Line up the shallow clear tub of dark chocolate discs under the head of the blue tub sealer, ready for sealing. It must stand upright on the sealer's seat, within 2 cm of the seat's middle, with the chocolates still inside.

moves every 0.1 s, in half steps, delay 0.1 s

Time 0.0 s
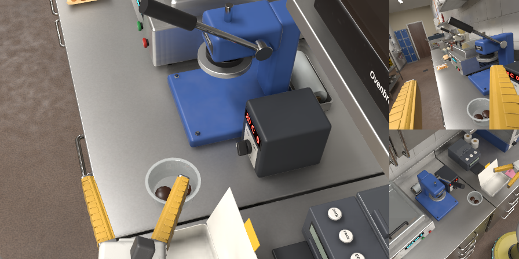C551 R481679367495507600600505504111e433593322

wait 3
R500498500e487504506
Re479508508
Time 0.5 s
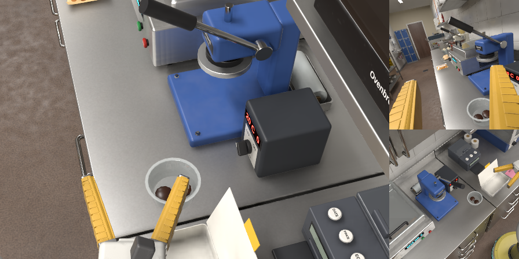C551 R481679367495507600600505504111e433593322

Re474510511
Re474510511
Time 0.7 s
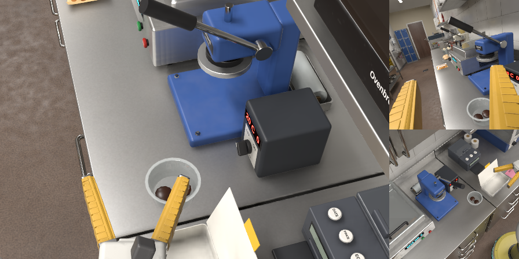C551 R481679367495507600600505505111e431594323

Re470514512
Re464518514
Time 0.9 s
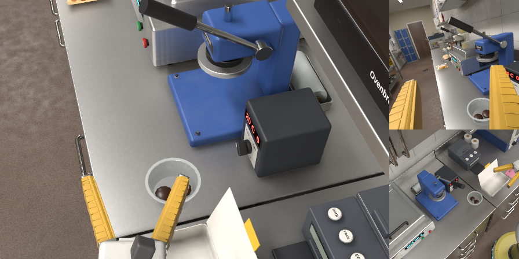C551 R481679367495507600600505505111e428595324

Re463520514
Re463522514
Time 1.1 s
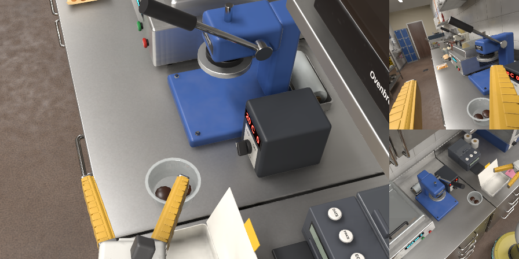C551 R481679367495507600600505505111e425596325

Re463524514
Re463526514
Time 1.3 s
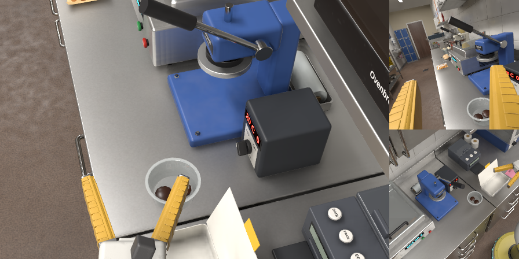C551 R481679367495507600600505505111e421599327

Re463528514
Re463530514
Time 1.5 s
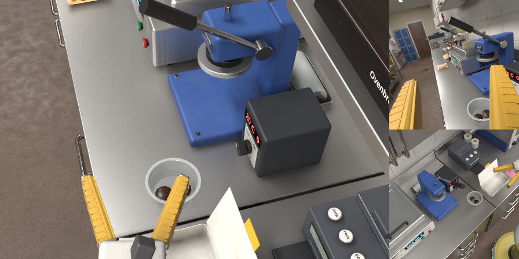C551 R481679367495508600600505505111e417601328

Re464532514
Re464534514
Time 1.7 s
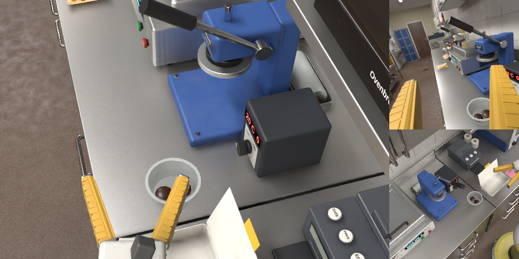C551 R481679367495508600600505505111e413604330

Re464534514
Re472530512
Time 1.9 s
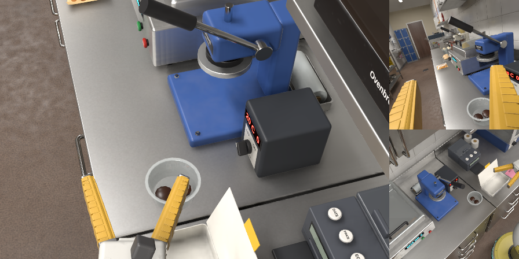C551 R481679367495508600600505505111e409607331

R500502500e479524508
Re487518506
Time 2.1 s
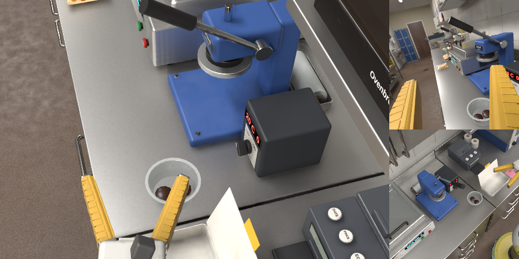C551 R481678367495507600600505505111e405611333

Re491514505
hold
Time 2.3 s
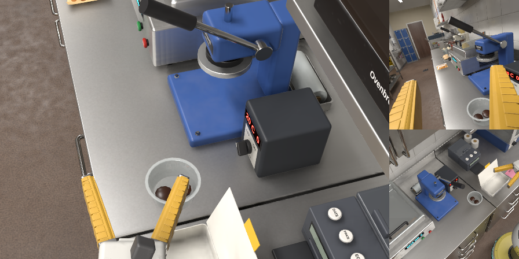C551 R481679367495507600600505504111e404613333

hold
hold
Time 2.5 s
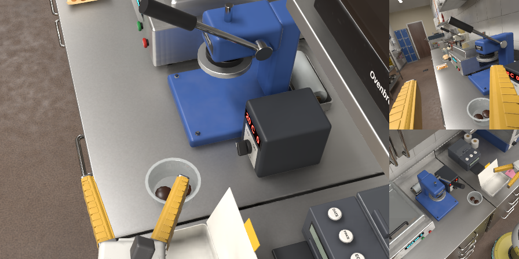C551 R481679367495507600600505504111e403614334

hold
R504502513502508499500
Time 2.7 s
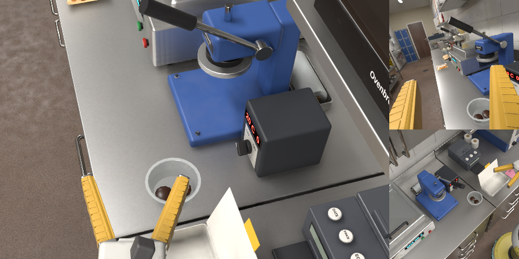C551 R481679367495507600600505504111e403613334

R506504529504518499500
R507506548505528496500
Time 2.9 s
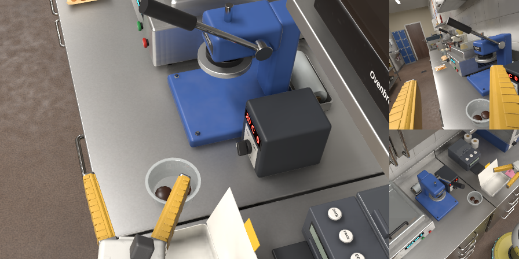C551 R482679369499506600600504501111e403613334

R510508559507536496500
R512508565510540497500
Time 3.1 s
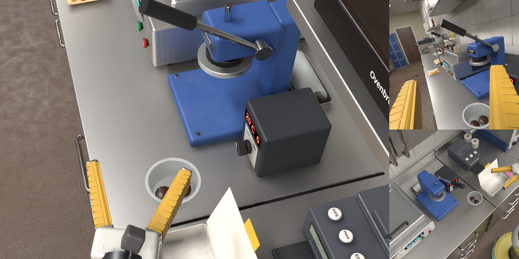C551 R482679374509504600600503491111e399613336

R513508563510540497500
R514510558510542497500
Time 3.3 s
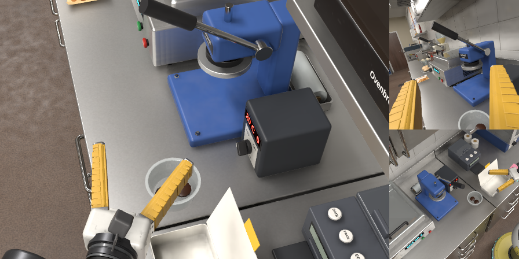C551 R484680381522500597597503478111e395612338

R515510560508542498500
R513510561508542500500
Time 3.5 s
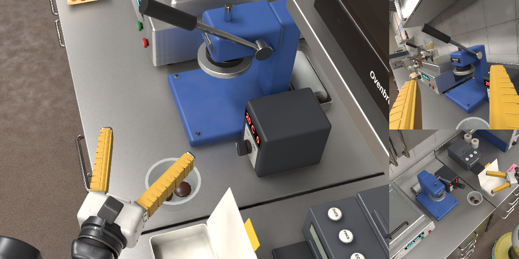C551 R485681387536497593593503464111e391612339

R513510561506542500500
R510512558506542500500
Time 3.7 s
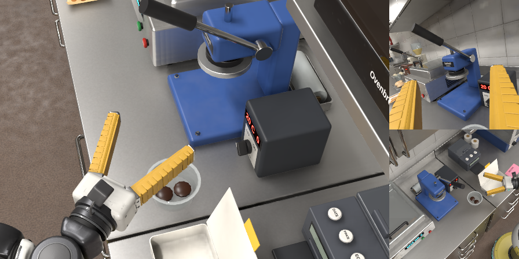C551 R486682393548494587588504452111e387611341

R507514556504542501500e469504494
R504518551504542505500
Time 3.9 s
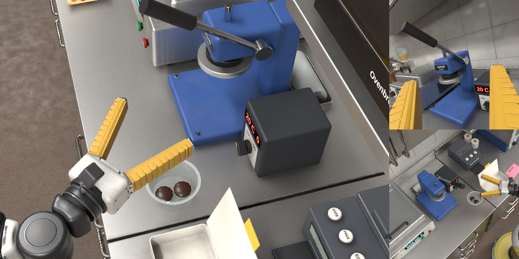C551 R487683399560493579580505440111e384611341

R500520546500542508500
R496526536497540513500
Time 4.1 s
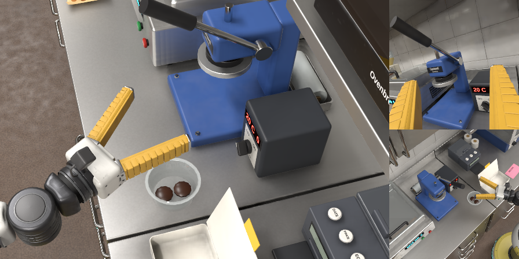C551 R488685405572493570570508429111e382612340

R495532526494536516500
R493538519493534519500
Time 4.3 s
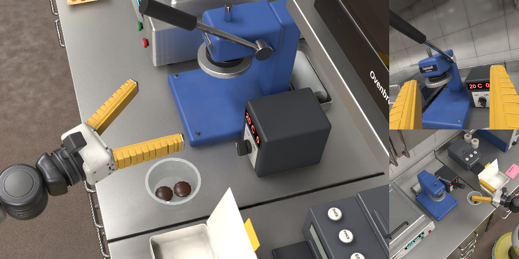C551 R488688408581497559559510420111e380612338

R491542513491532521500
R489550507488528526500
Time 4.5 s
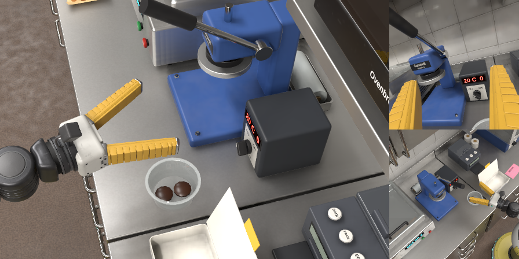C551 R487691409587504549548511413111e380612337

R494552500487526528500
R493552491487526528500
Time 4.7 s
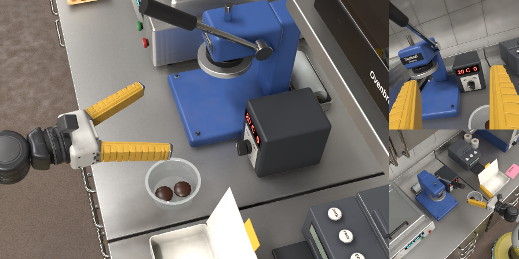C551 R486697410591514540539512409111e381612337

R495552489487524528500
R498552484487522528500
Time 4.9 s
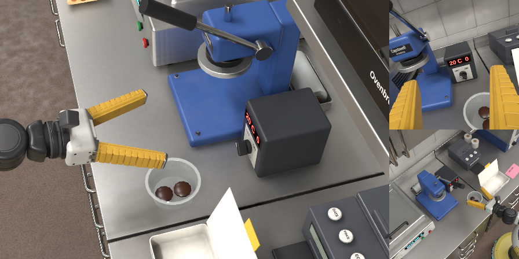C551 R485702409592524531529511405111e381612336

R499552480488522530500
R498550478488524530500
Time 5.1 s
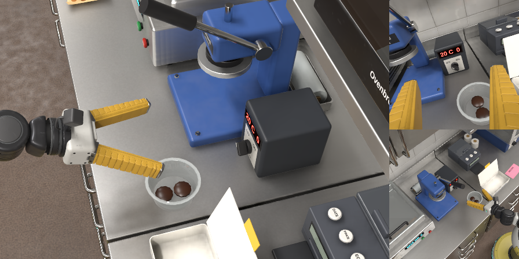C551 R485707407591534523521509403111e382612337

R496550478486524531500
R495546481487520528500
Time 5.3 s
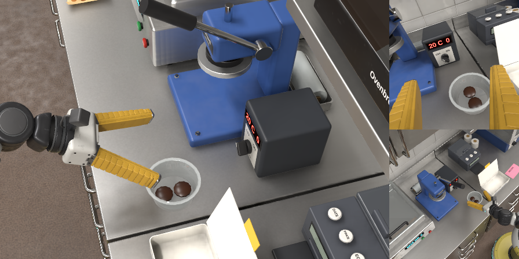C551 R485712405589544513512506401111e382612338

R495540481490516525500
R496528485493512521500
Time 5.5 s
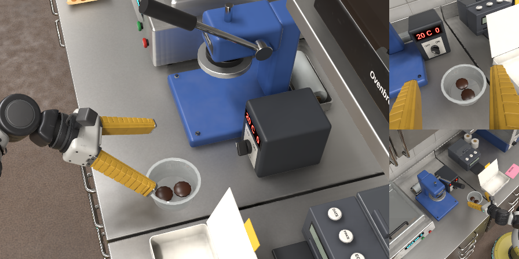C551 R484717403585553506505503400111e384612340

R497520488494510516500
R496512495
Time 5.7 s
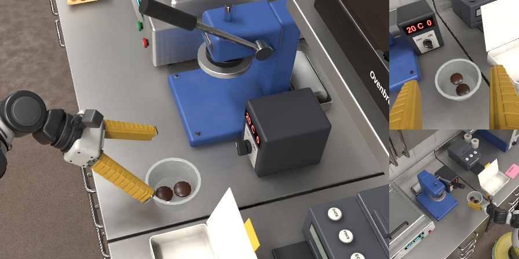C551 R484719402582557502502501400111e385612341

hold
hold
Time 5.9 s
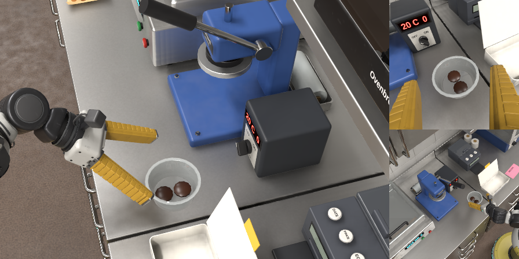C551 R484721401580560499499500400111e385612341

hold
R506508500
R515518500
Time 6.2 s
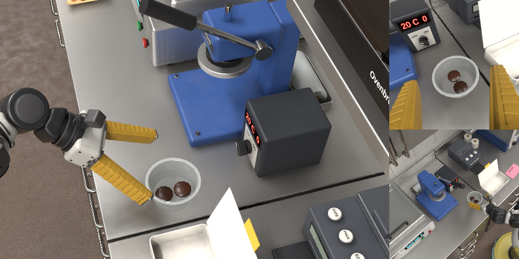C551 R484721401580560499499500400111e385612341

R525534499
R533546499501500502500
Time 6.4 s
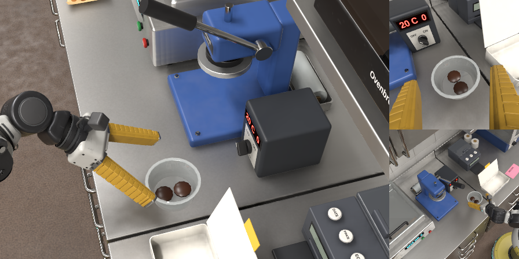C551 R485723401580560500499500400111e387612344

R533546499
R527540501501500502479
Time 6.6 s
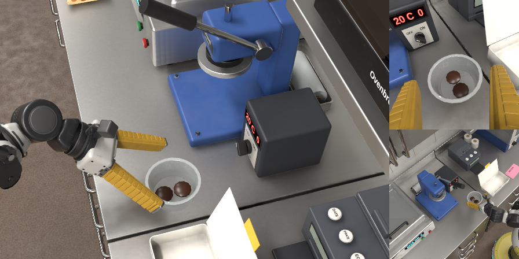C551 R489728401580560500500500400111e393613350

R518530499
R515522500
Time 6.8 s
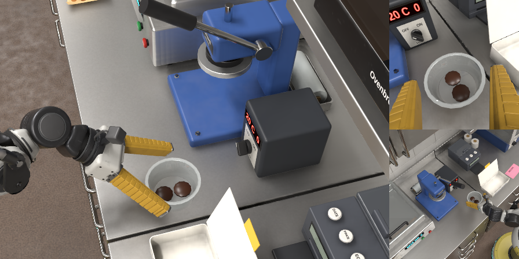C551 R491732401580560500500501400111e398614355

R508510500
hold
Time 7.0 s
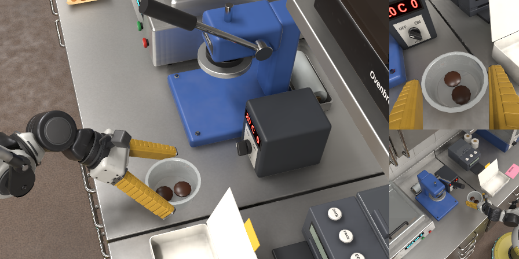C551 R493734401580561500500500400097e401615358

hold
hold
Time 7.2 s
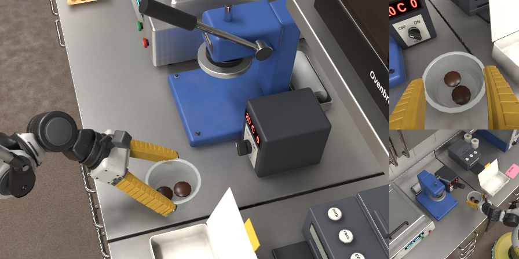C551 R493734401580561500500500400094e401615358

R500500500500500500496
hold
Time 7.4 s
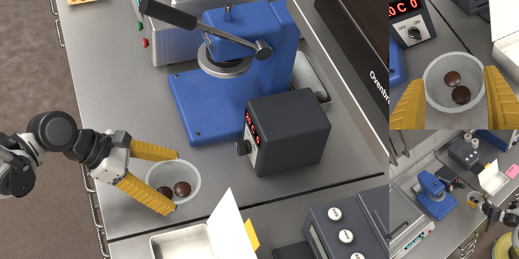C551 R493734401580561500500500400093e401615358

hold
R501488502
R501474504
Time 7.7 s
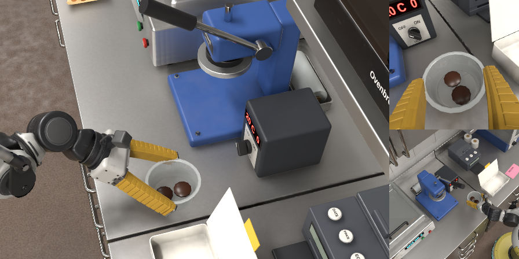C551 R493734401580561500500500400093e401615358

R504454513
R507444525
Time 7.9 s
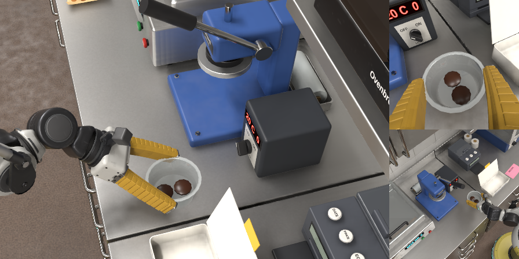C551 R493732401579561500499500400093e399614356

R509454531499498498500
R507474527
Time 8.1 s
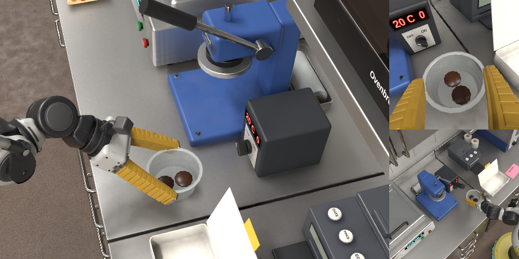C551 R494726404579561499499500400093e394613351

R507490517
hold
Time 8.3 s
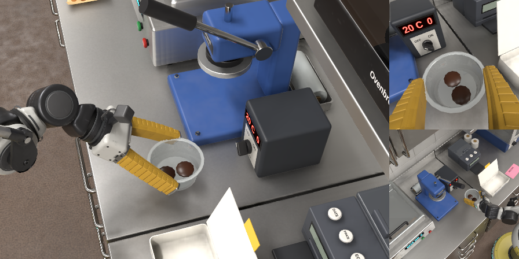C551 R494723406579561500500500400093e393613350

hold
R500500500
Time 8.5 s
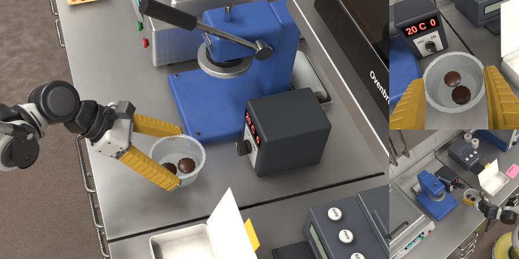C551 R495722407580561500500500400093e393613351

R501500502
R503498510
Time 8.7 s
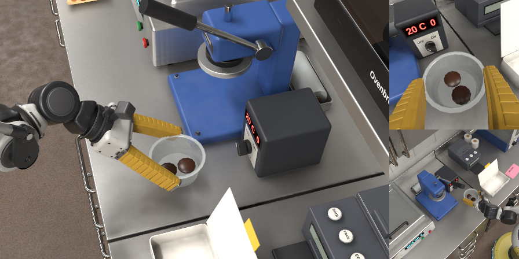C551 R495722407580560500500500400093e393613351

R506496523
R513498548500498500500
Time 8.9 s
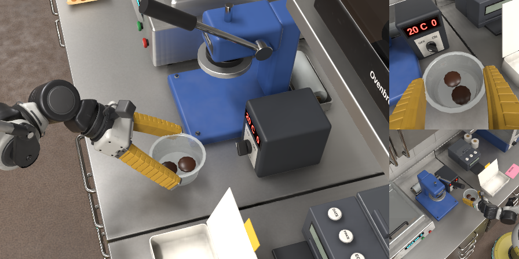C551 R495722409580560500500500400093e394613351

R519500569
R524500587500496500500
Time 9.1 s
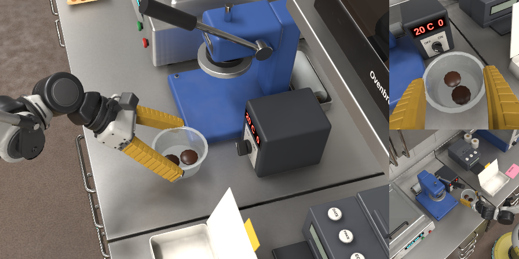C551 R497722414580560501501500400093e395613353

R526500594502494499500
R529502598502494499500
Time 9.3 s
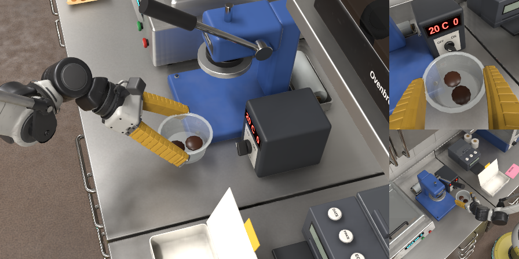C551 R499722423580561501502500400093e399615358

R531504597500494500500
R535504596500494500500
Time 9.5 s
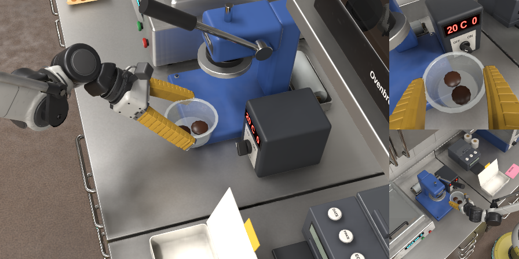C551 R502722433580560503503500400093e402616364

R540504593
R549506586502496499500
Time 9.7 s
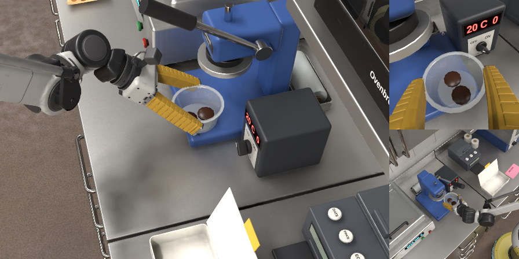C551 R506723443579561504505500400093e405619370

R553508572
R546506554
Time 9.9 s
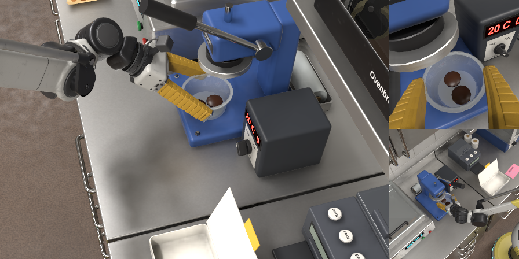C551 R511724452579561504506500400093e409622376

R535508538
R520510521
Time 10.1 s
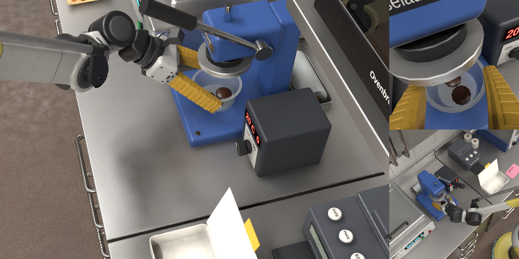C551 R515724457579561505506500400093e412625381

R511510511499500498518
R505510505
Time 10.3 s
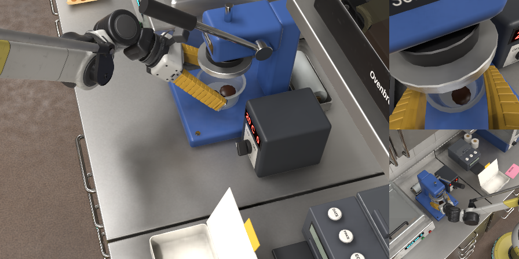C551 R517725459580560505506500400093e414627383

R502508501
hold
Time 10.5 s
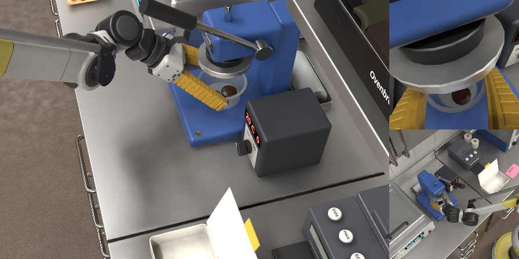C551 R517726459580560505506500400094e415628384

hold
hold
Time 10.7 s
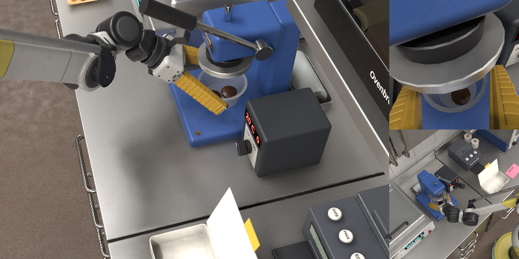C551 R518727459580560505506500400110e415628384

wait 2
R487498499
R473494499
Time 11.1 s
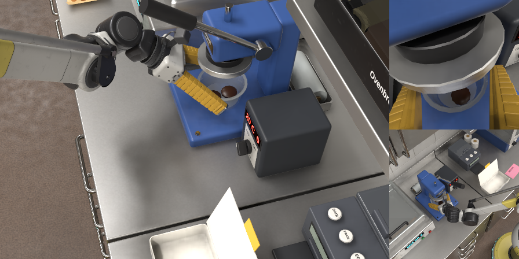C551 R517727459580560505506500400110e415628384

R445488496
R422482495
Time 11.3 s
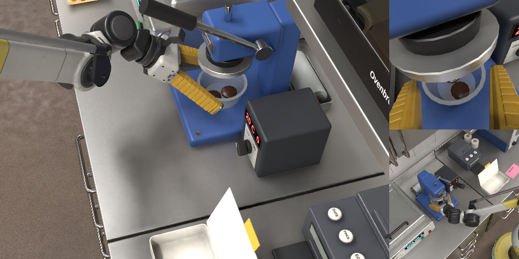C551 R514726459580560505506500400110e414627384

R405474495
R397466495
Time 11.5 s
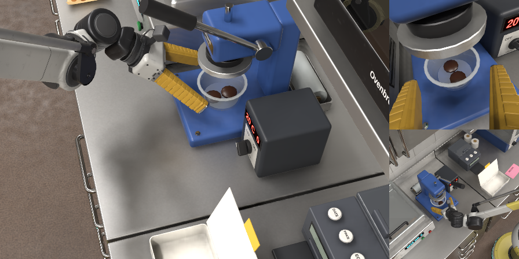C551 R505724458580560505506500400110e410625381

R401464494
R412466495
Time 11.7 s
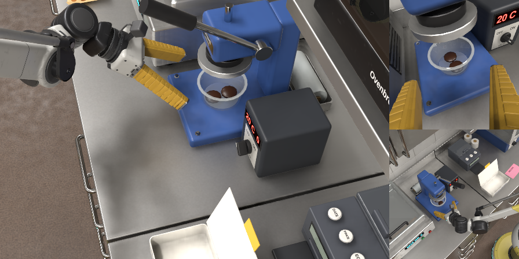C551 R494720458580560505506500400110e405622378

R439474496
R460484499
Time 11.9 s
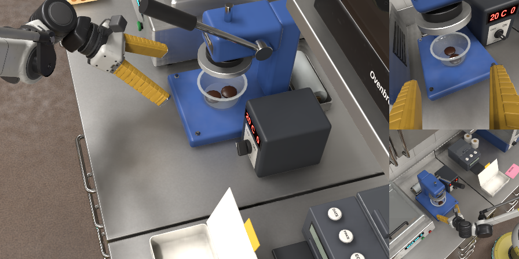C551 R486717457580560505506500400110e400619374

R481492499
hold
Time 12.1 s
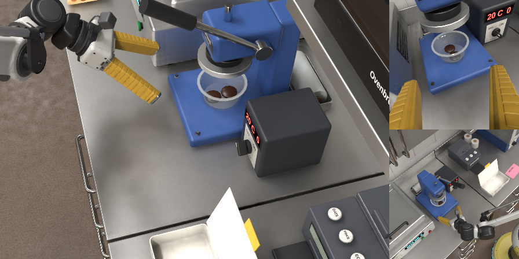C551 R483716457580560505506500400110e398618372

hold
hold
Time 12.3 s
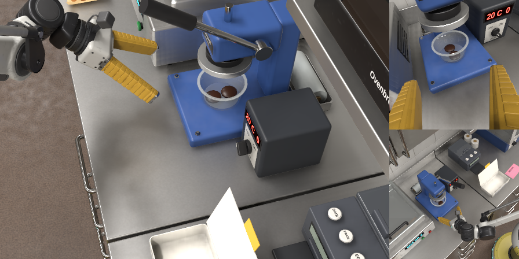C551 R482715457580560505506500400110e397618371

hold
hold
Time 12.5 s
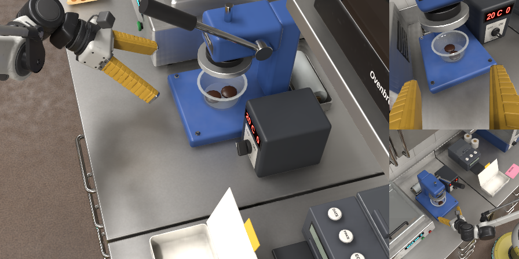C551 R482715457580560505506500400110e397618371

hold
hold
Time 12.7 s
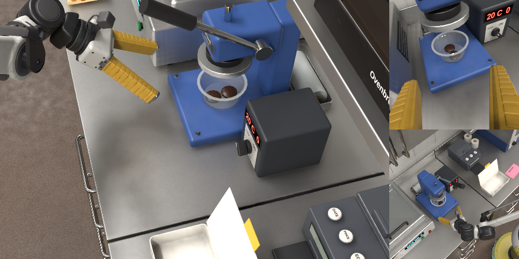C551 R483715457580560505506500400110e397618371

hold
hold
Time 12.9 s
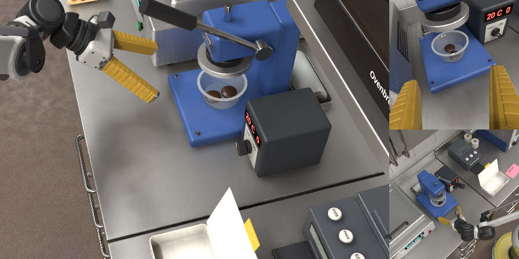C551 R483715457580560505506500400110e397618371

done
